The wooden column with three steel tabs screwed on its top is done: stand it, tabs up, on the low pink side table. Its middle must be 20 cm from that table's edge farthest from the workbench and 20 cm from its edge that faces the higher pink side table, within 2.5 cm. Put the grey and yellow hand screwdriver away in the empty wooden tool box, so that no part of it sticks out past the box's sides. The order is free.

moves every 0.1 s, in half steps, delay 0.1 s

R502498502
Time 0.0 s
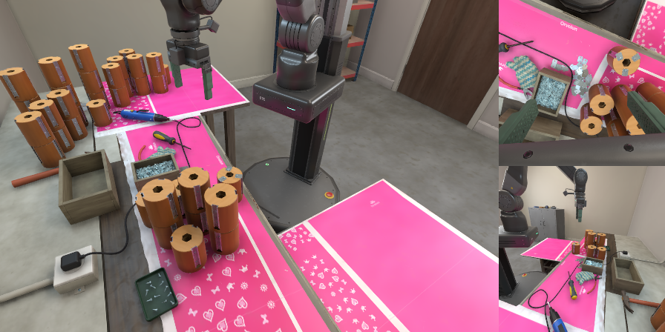C540 R460583429500600500577500437110e516462468

R495506512500502500500
R484520525500504500500
R470534541500512500500
R461544555500526500500
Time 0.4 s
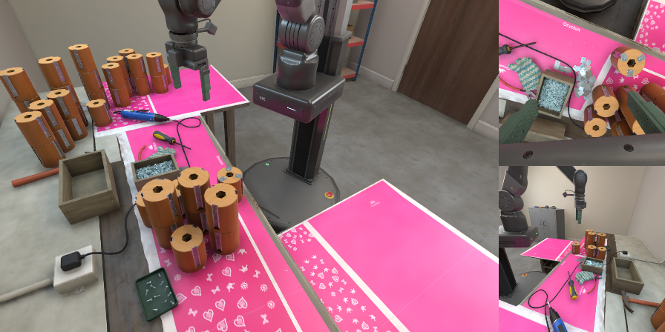C540 R458586432500600500576500435110e514462468

R457546558500534500500
R459544555500536502460
R463542553500538502460
R465542551500538500460
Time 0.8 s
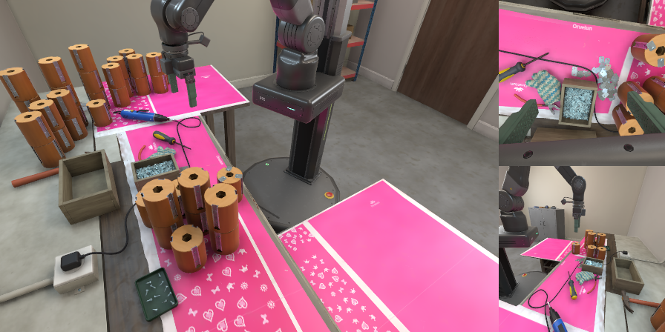C540 R449596444500600500557500418110e505466468

R465542551500538500500
R463544551500538500460
R463544549500538502478
R463542549502538502500
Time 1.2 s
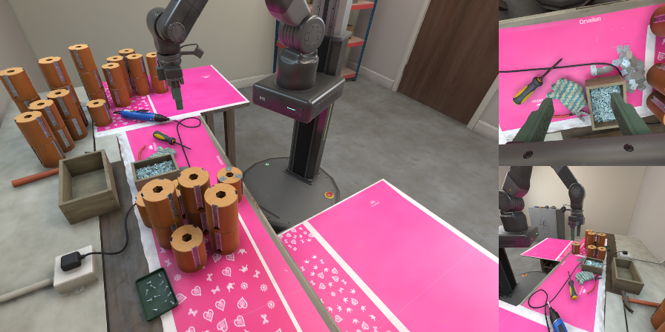C540 R440606455501600500531499405070e494471468

R465542549502538500500
R466544547500538500500
R466546547500538502500
R466546547500538502500
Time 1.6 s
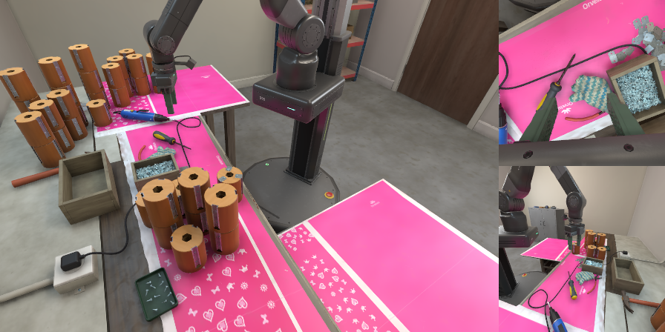C540 R432616465500600500503500400060e483477470

R466546545500538500500
R466546545500538500500
R466548543500538502500
R466550543500538502500
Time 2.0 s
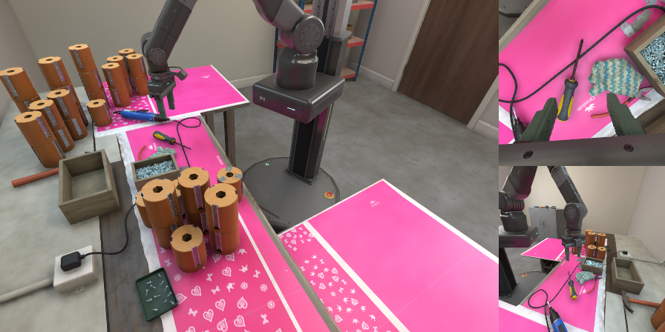C540 R424626475500600500474500403060e471486474

R466556543500538500500
R462564543500536500500
R467560535502526502500
R478550526502514502500
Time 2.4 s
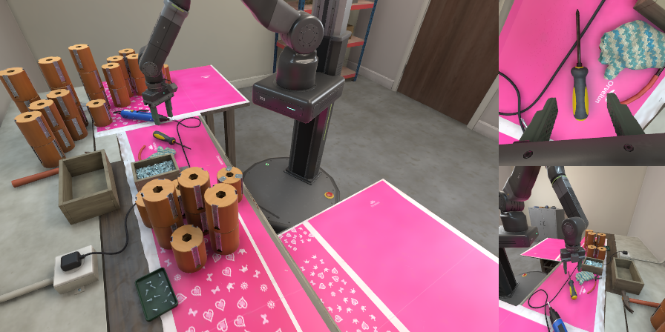C540 R416639484501600500449500414060e460497478

R489530513
R495512506
hold
hold
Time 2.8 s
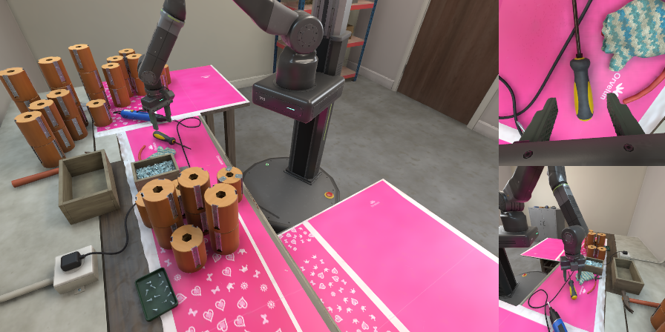C540 R413645487500600500446500416060e455504480

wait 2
R502496498
R504494498
R504496500
hold
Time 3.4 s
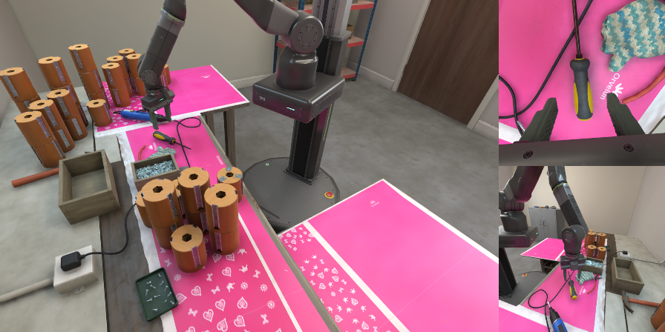C540 R414645486500600500446500416060e455503479

hold
R500502500
R496518504
R493540507
R491564509
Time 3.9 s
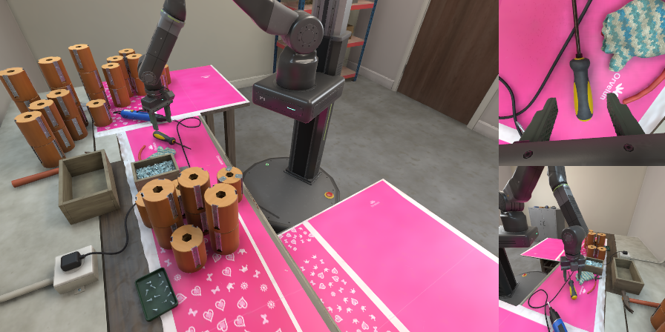C540 R413647487500600500446500416060e454505479

R493574505
R496562502
R500540502
R502518500
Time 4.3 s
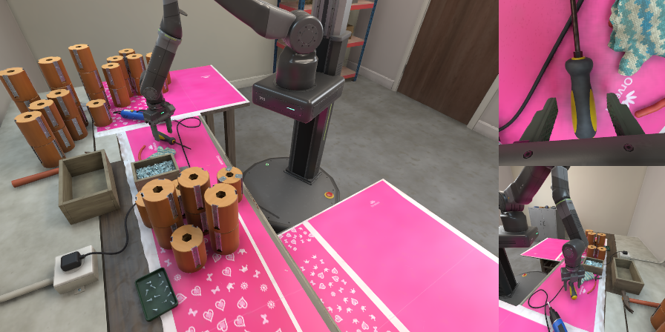C540 R411661488500600500446500416060e448517479

hold
hold
R502496500500500500460
R502498500500500500460
R500498500500500500460
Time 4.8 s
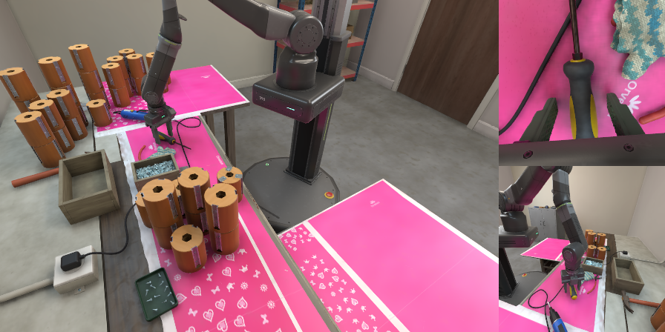C540 R411663488500600500446500416060e447519479

hold
R502498500500500500460
R502498500500500500469
hold
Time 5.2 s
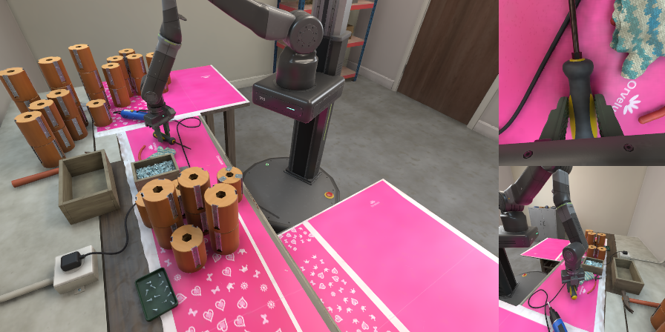C540 R411663488500600500446500416031e447519479

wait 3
R500478498
R498454496
R493428487
R486410479498500502500
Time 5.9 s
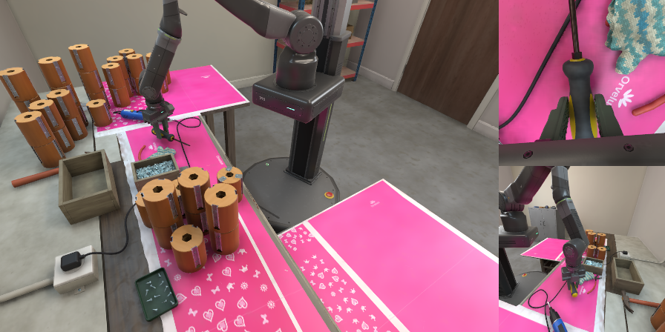C540 R411657487500600500446500416030e448516479

R475406464496502502500
R466414449496504502500
R454432434496502504500
R447448421493502505500
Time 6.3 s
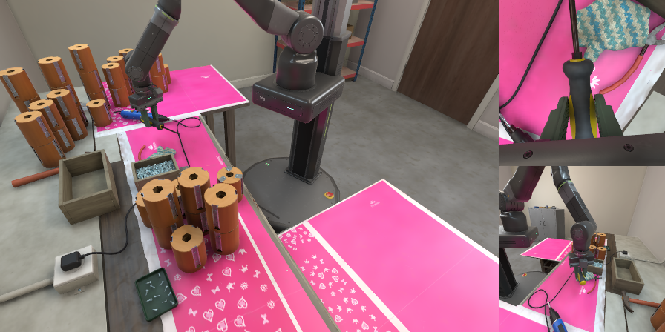C540 R404638478499600498445497417030e456503477

R441468416493504505500
R440480412493504505500
R440492412494502503500
R438496412493502505500
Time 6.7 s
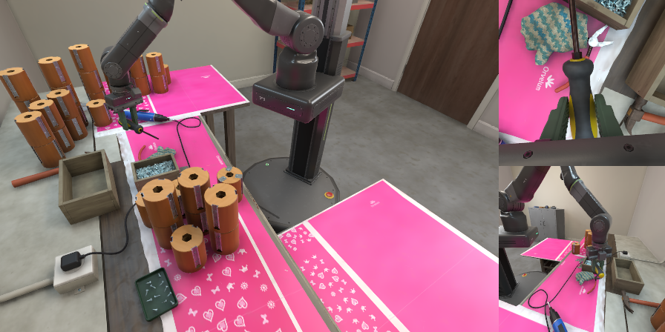C540 R391632460495600494443492418030e457504470

R438500410493504505500
R440500410493504505500
R440504412493502505500
R440508412493502505500
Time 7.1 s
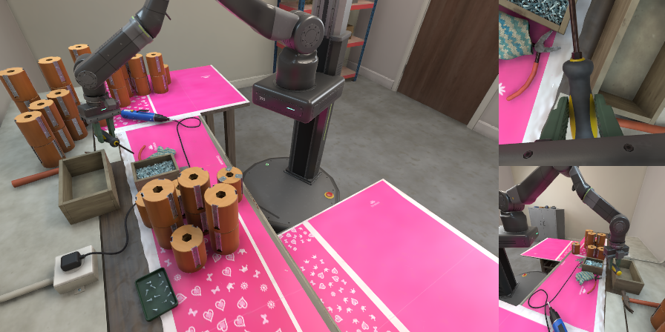C540 R377633440492599490441487420030e454515461

R439514414493502505500
R445516419496502504500
R457516438
R472512457498500502500
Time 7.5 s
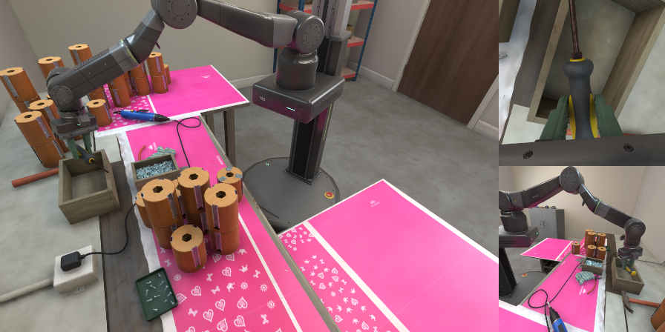C540 R365636422490599487440483421030e451533453

R486504479
hold
hold
hold
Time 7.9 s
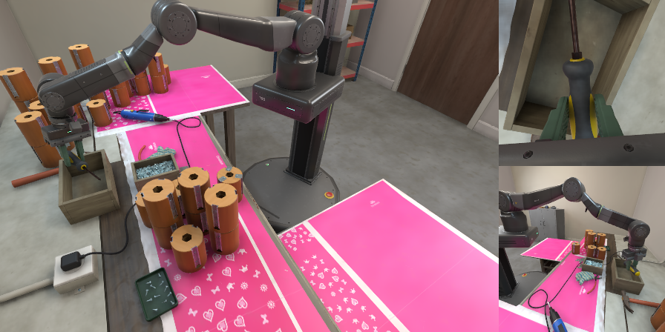C540 R362638418489598486441482422030e450542451

R502518502
R502540502
R502558500
R500560500
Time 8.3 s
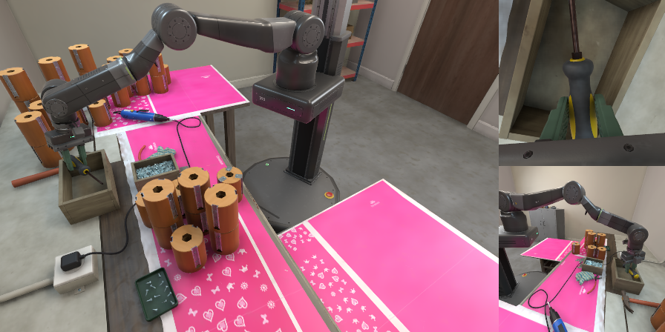C540 R362644418489598486441482422030e449546451

R502562500
R502556500
R504544500
R504528500
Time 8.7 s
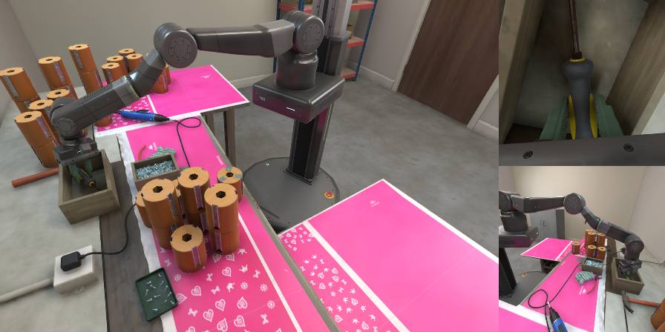C540 R362657418489598486441482422030e448558450

R502512500
hold
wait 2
R502496500500500500510
R502496500500500500508
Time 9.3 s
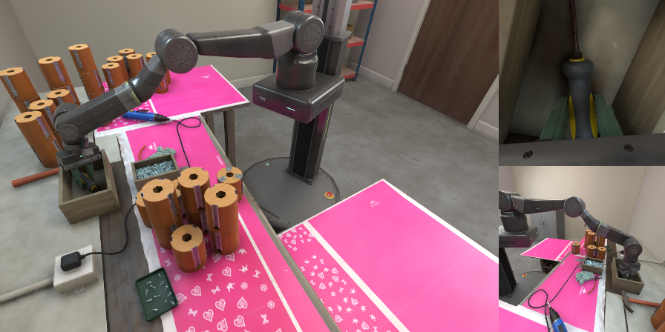C540 R362660418489598486441482422030e448562450

hold
hold
hold
hold
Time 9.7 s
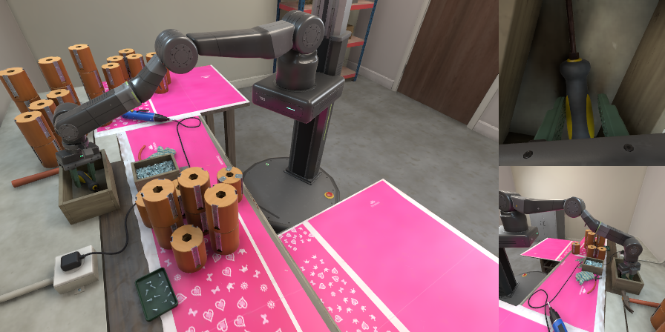C540 R362660418489598486441482422038e448562450

hold
hold
R504476504
R507450507
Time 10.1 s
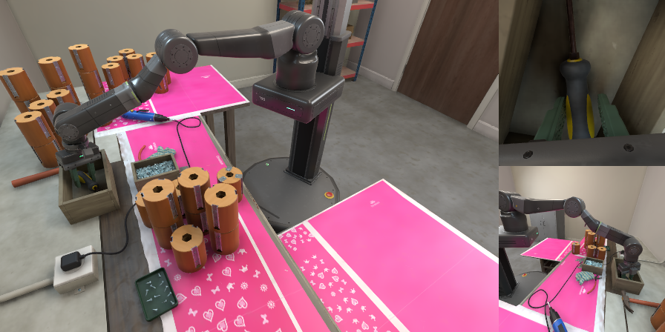C540 R362660418490598486441482422038e448562450

R511418511
R517402516
R531396515500496500500
R551404513502492500540
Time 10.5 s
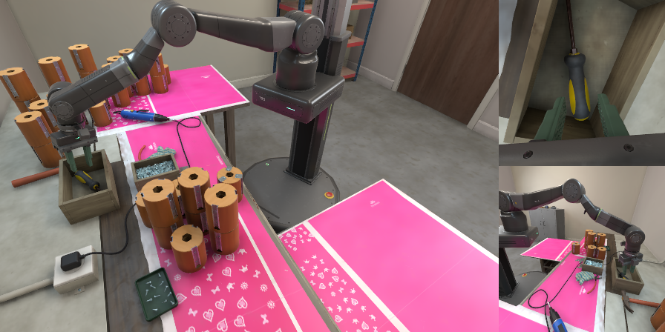C540 R364642421489598485441482421038e449544452

R576424507504482500540
R594446503504472500540
R604468501504466498540
R607482498506464499540
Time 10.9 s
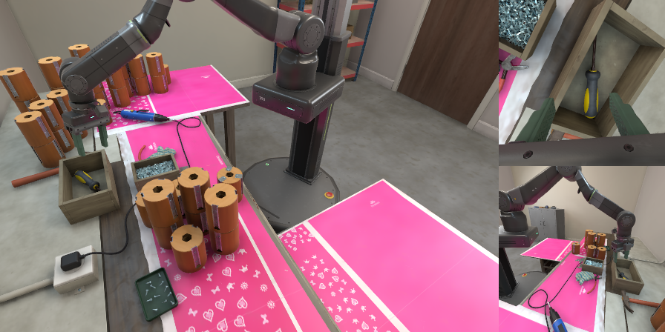C540 R381628422491599486454483413077e457518453

R609492496506462499525
R609496496506462501500
R609498498506464501500
R609498496506462499500
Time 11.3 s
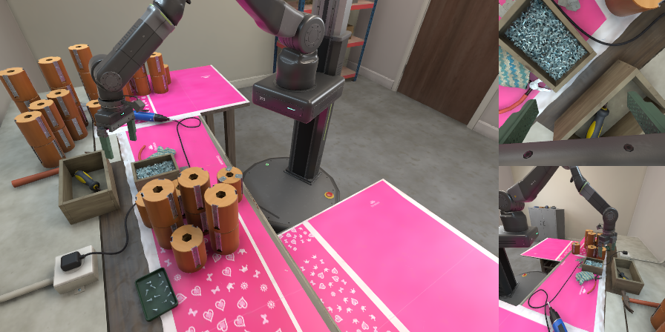C540 R404626421494599488481487403110e468503451

R607498494506462499500
R607498494506462501500
R607498494506462501500
R607498492506464499500
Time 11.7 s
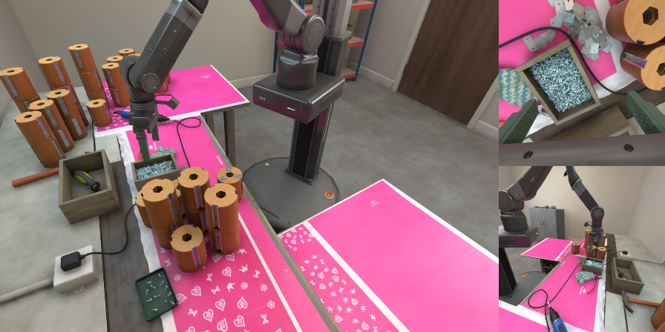C540 R427626420497600491509491401110e478494447

R605500489506464499500
R606500487504462500500
R606498483504462500500
R604498479506462499500
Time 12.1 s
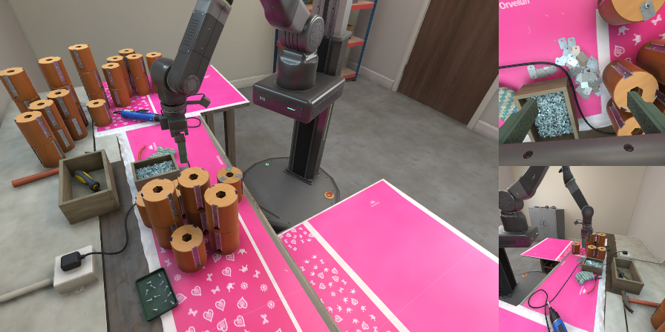C540 R450626418499600494536495407110e490488442

R603500475506462499500
R601502471504464498500
R601508467504470500500
R595518468504476500500
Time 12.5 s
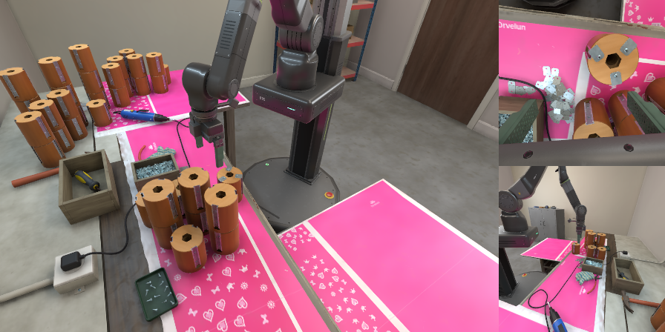C540 R472627412500600498560499420110e503484436

R568528478502486498500
R537532487
R514522495
R504506500500500500500
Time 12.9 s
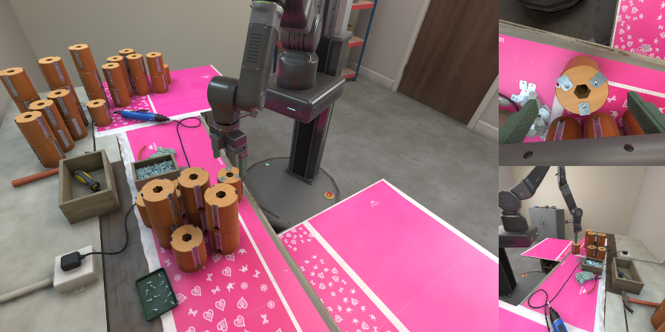C540 R485633407500600500567500426110e512487428

hold
hold
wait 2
R498500502
R498500504
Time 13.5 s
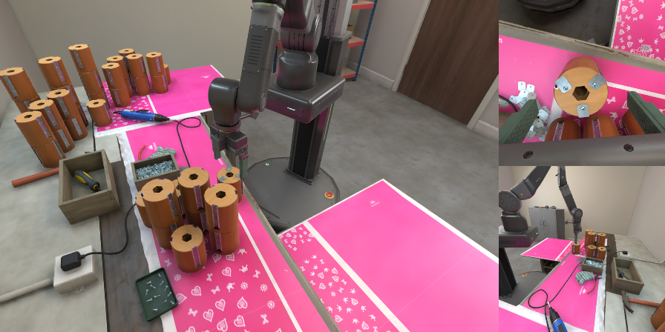C540 R485633407500600500567500426110e512488428

hold
hold
hold
R500522502
R500548502
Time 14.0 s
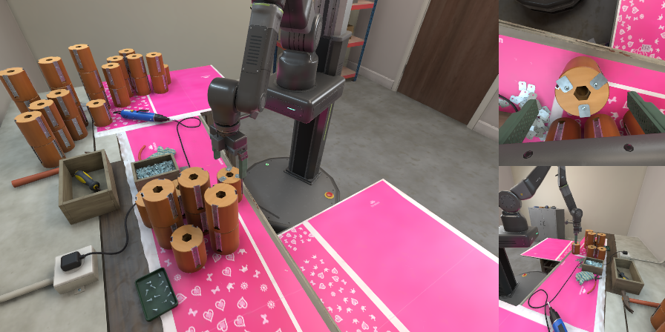C540 R484633407500600500567500426110e511488428

R500574500
R500584500
R502572502
R502548502
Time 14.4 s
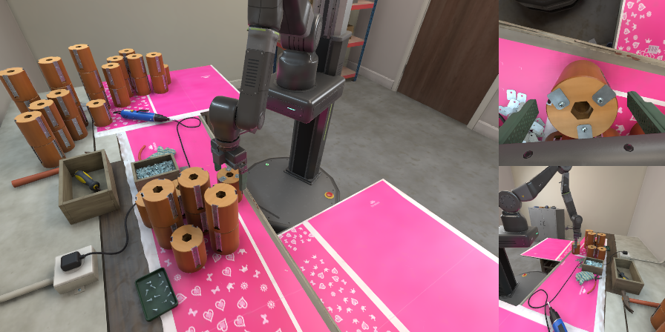C540 R484648407500600501567500426110e508500419

R500522502
R500506502
hold
R502498502498500500460
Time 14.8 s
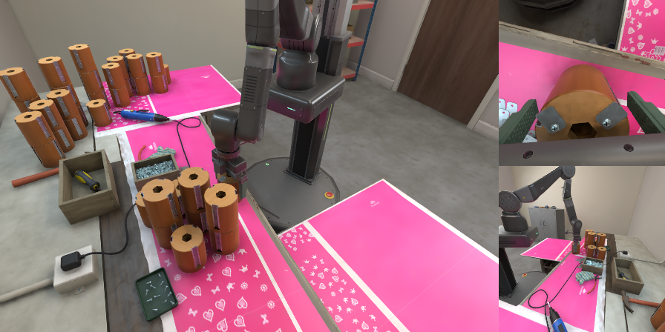C540 R484654407500600500567500426110e506506416

R500498500498500500460
R500498502500500500460
R500498502500500500460
R502498502500500500460
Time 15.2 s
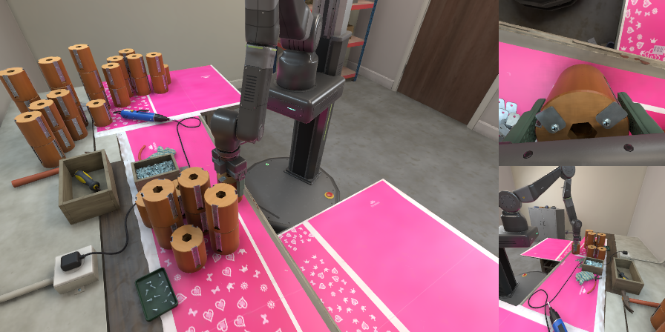C540 R484654407500600500567500426079e506506416

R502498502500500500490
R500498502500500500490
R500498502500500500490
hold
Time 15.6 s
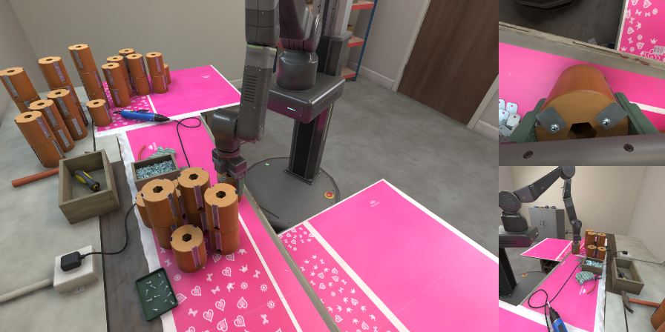C540 R484654407500600500567500426079e506506416

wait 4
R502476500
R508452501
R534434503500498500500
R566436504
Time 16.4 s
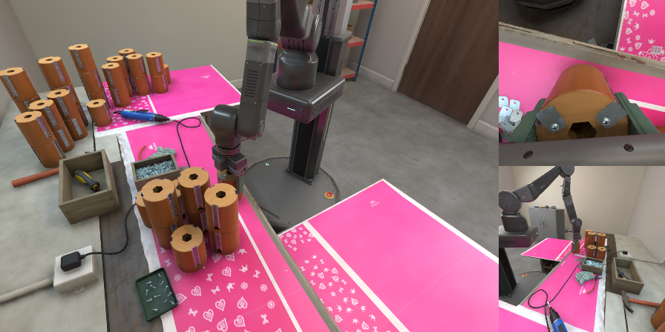C540 R485650407500600500567500426080e508502418

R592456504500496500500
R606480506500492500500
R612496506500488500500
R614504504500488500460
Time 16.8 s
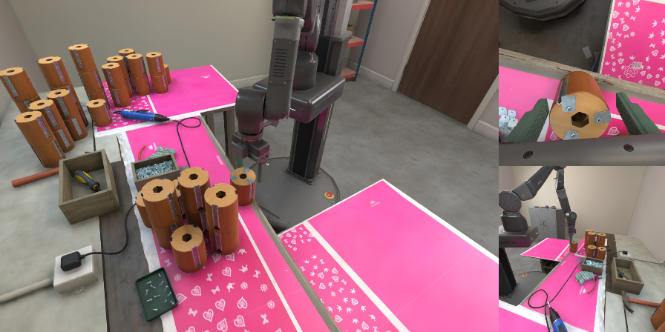C540 R503640408500600500570500428083e523492420

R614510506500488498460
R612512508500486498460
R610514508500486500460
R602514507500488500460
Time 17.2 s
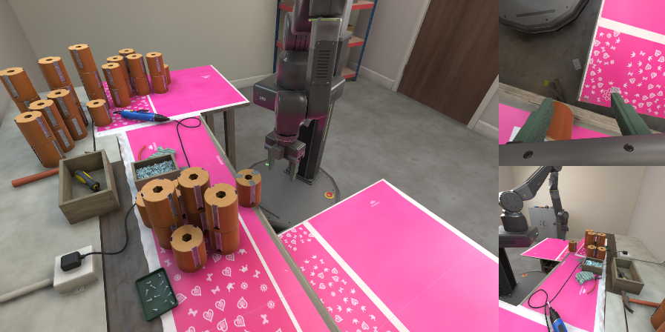C540 R528642409500600500576500436065e544493417

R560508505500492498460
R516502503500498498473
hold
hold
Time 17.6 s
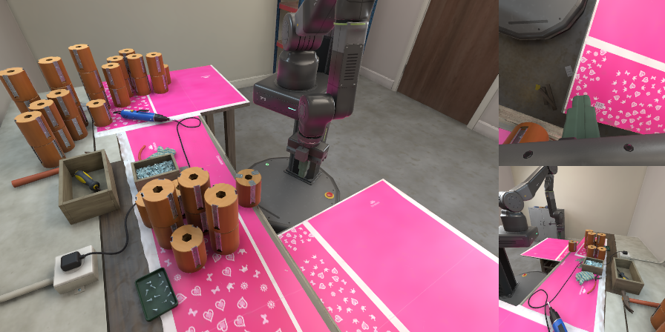C540 R541644410499600500580501440000e557494416

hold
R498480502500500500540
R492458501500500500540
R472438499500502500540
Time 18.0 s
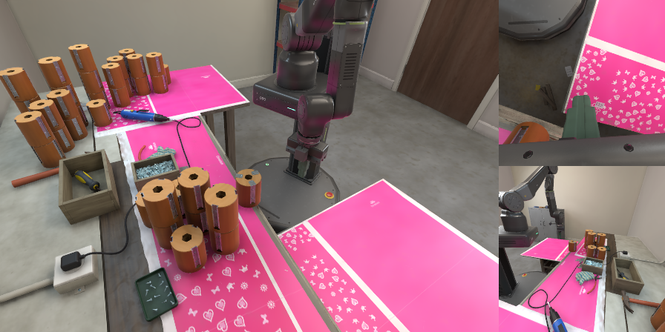C540 R541643410500600500580500440000e556493417

R448432495500504500540
R424446491500506500540
R409466490500506500540
R401484489500504500539
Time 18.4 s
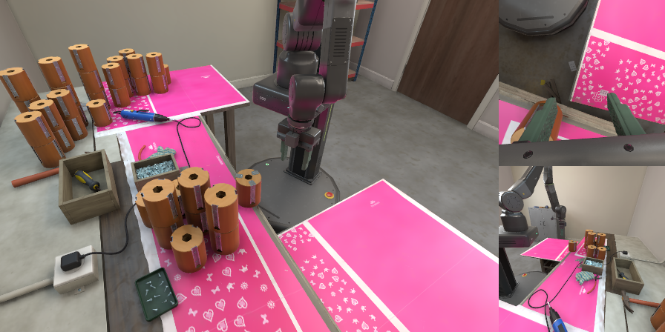C540 R531630409500600500578500438071e546482427

R399496489500504500500
R401508487500504500500
R407514490500504502500
R432522494
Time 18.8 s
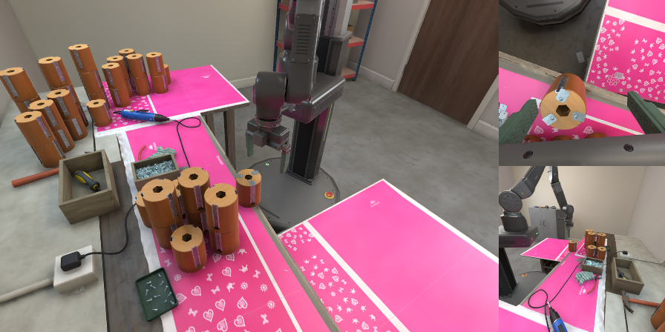C540 R509629406501600500576500435110e530483427

R462524497
R486516499
hold
R500498502498502500500
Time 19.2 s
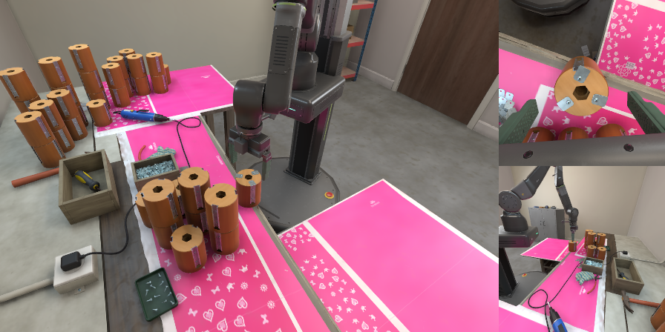C540 R499633404500600500576500435110e522487425

hold
R500498502500500500500
hold
R502502500
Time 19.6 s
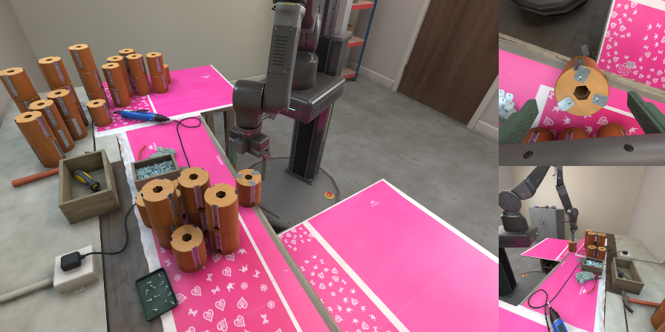C540 R499633404500600500575500434110e522487425

R500522500
R500546500
R500572502
R500586502
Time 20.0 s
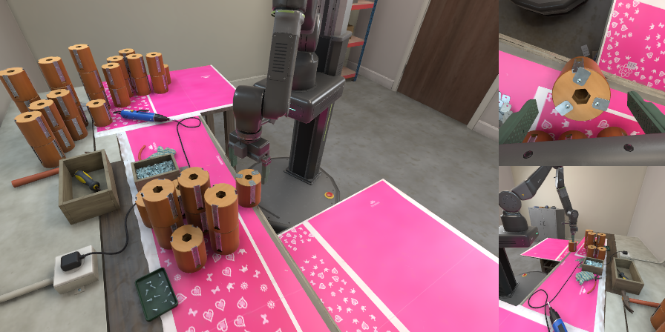C540 R499638404500600500575500434110e521491421

R500572502
R500548502
R502522502
hold
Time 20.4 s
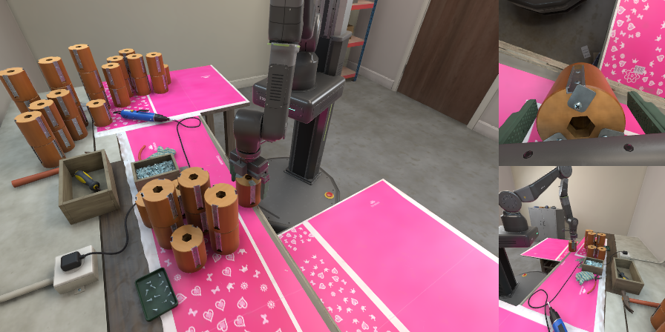C540 R499654404500600500575500434110e518505412

R500498502
R500498502500500500460
R500498502500500500460
R500498502500500500460
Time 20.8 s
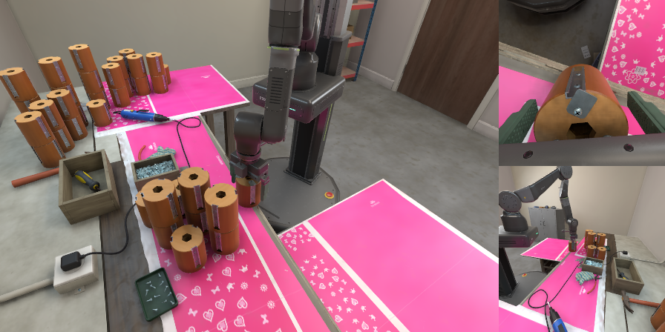C540 R499655404500600500575500434108e518505411

R500500502500500500460
R500500502500500500460
R500500502498500500490
R500500502498500500490
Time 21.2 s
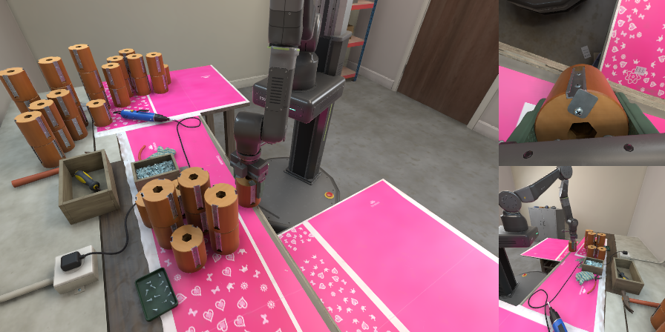C540 R499654404500600500575500434079e518505412

R500500502500500500490
hold
hold
hold
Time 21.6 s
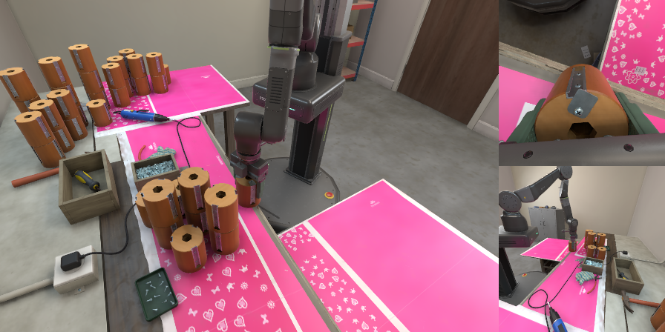C540 R499654404500600500575500434079e518505412

hold
R502478502
R508454501
R534434503
R564430506500498500500
R590450508500496500500
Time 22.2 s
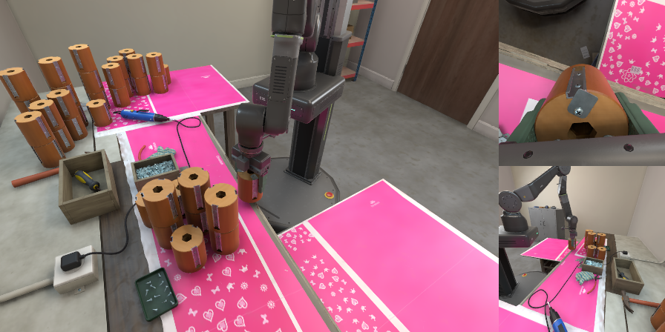C540 R502647404500600500575500434079e522498416

R606478508500492500500
R612496508500490500500
R612504508500488500500
R610510510500488498500
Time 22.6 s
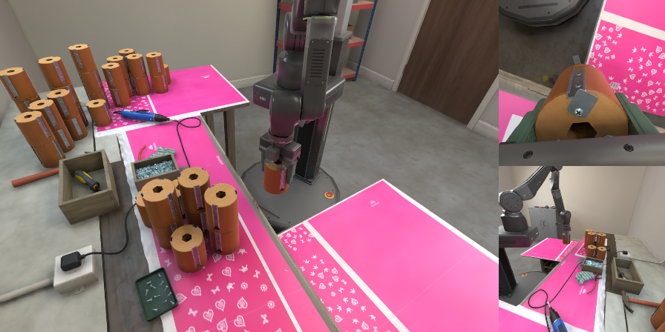C540 R524641406499600500579501438079e541492418

R612512510498488498500
R612516510498488500500
R610520510500488500500
R608526510500488498500
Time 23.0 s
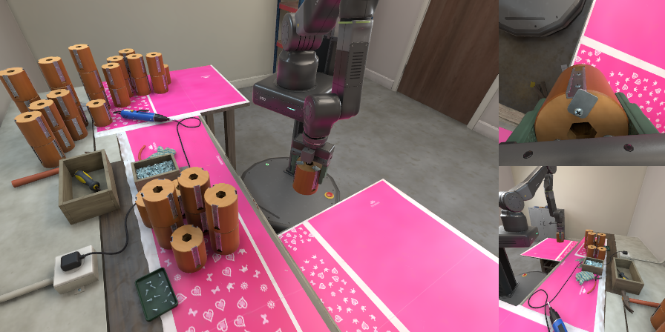C540 R548644407499600500584500445079e562494418

R608528510500488498500
R608532510500488498500
R606536508500488500500
R604540507500488500500
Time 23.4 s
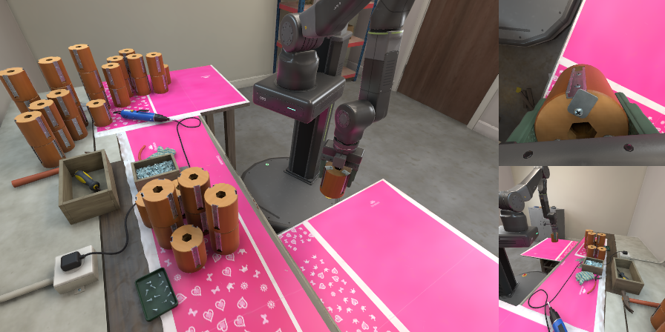C540 R571650409500600500588500453079e584500420

R602542509500488498500
R602546509500488498500
R600550509500488500500
R598552509498488500500
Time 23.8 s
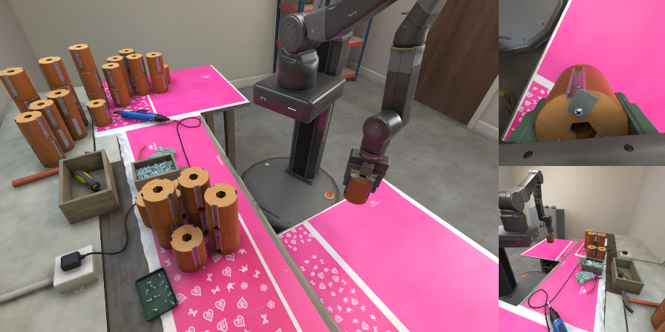C540 R593660411500600500592500461079e603510425

R596552509498488498500
R596554509500488498500
R596556509500488498500
R594558508500490500500
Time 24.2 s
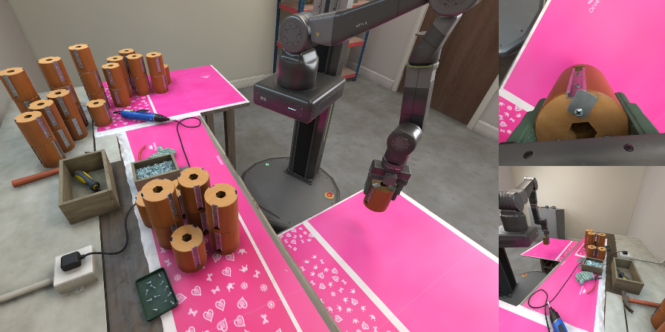C540 R614672413500600500595500470079e618523432

R588562508500492500500
R582568507500494498500
R570572506
R546562504
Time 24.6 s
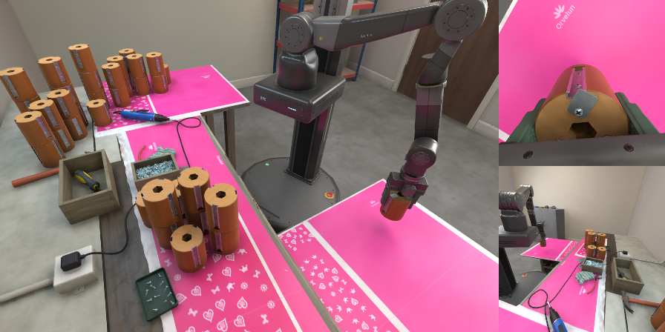C540 R634686415499600500597501476079e630538438

R522546502
R508522499
hold
hold
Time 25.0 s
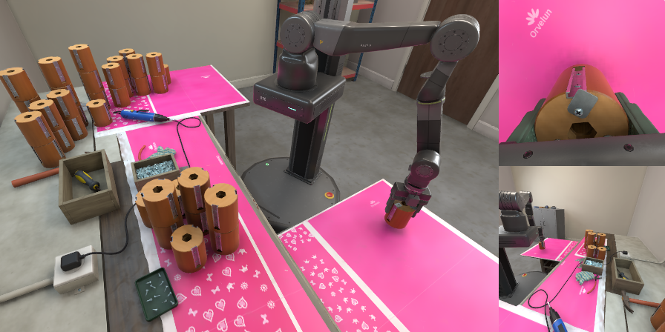C540 R641697416500600500597500476079e633549440

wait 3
R498496500
hold
hold
R498508500
R498520500
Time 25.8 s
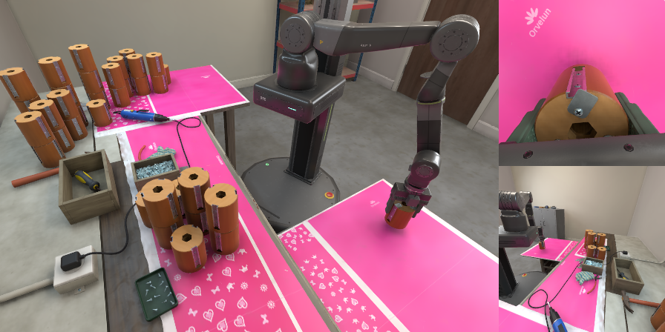C540 R641697415500600500597500476079e633549440

R498526500
R498524498
R498518500
R498512500
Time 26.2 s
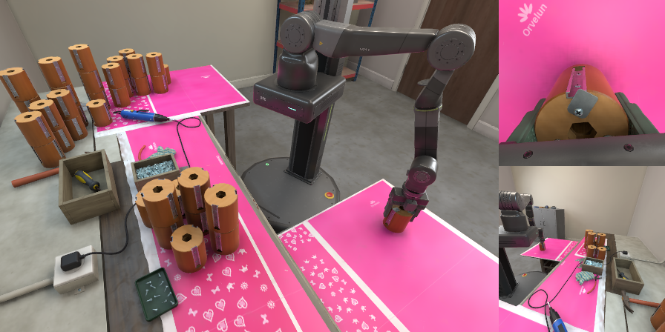C540 R640703415500600500597500476079e633555440

R500504500
hold
hold
R498502500500500500519
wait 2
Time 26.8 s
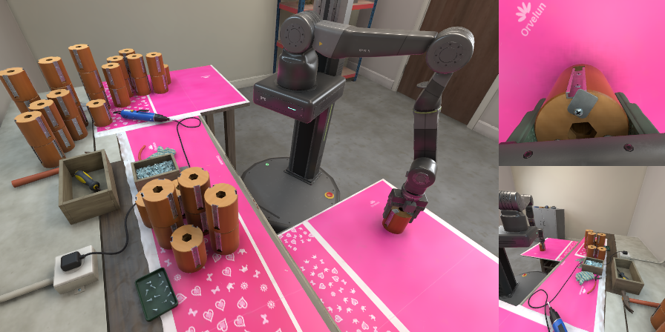C540 R640704415500600500597500476079e633557440

hold
hold
hold
R498494502500500500512
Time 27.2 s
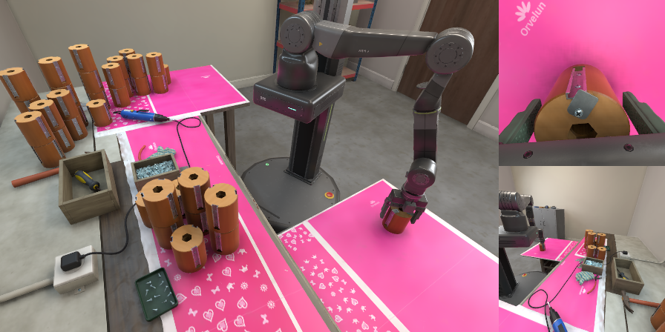C540 R640705415500600500597500476098e633557440

R498478502
R500456500
R500428498
R498406500
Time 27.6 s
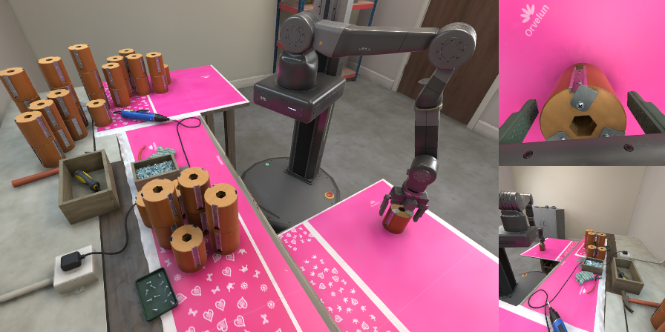C540 R640700415500600500597500476110e633552440

R498396502
R500402502
R500422500
R498448500
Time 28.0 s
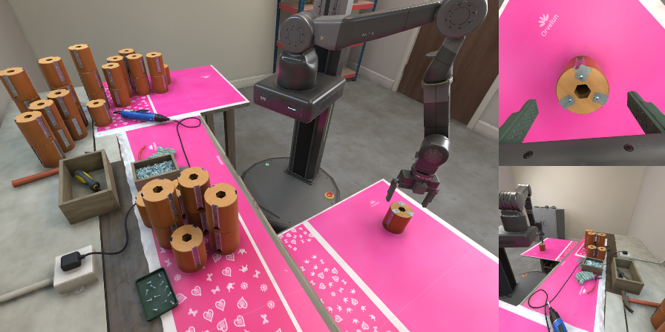C540 R640680415500600500597500476110e630533442

R498474500
hold
hold
hold
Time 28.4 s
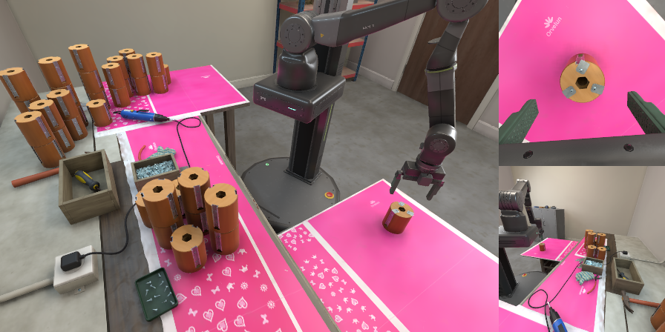C540 R640673415500600500597500476110e629526443

R498498500
hold
hold
hold
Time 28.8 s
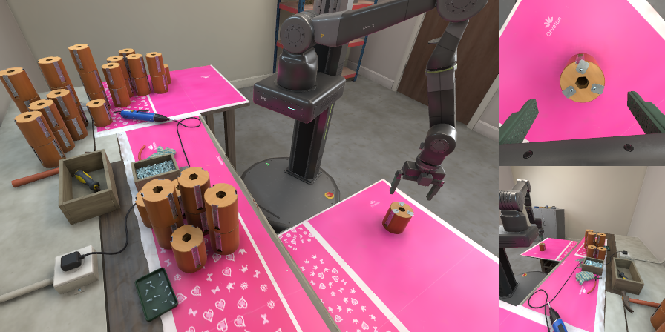C540 R640672415500600500597500476110e629526443

hold
hold
hold
hold
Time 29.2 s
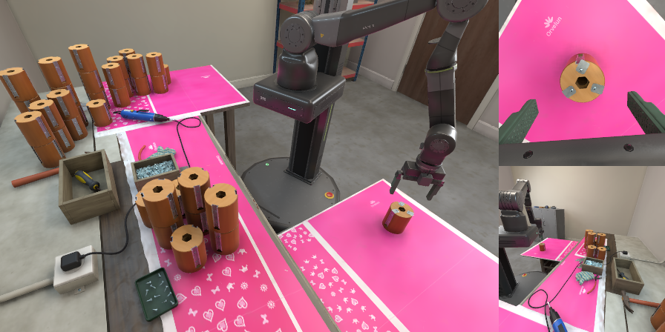C540 R640672415500600500597500476110e629526443

done
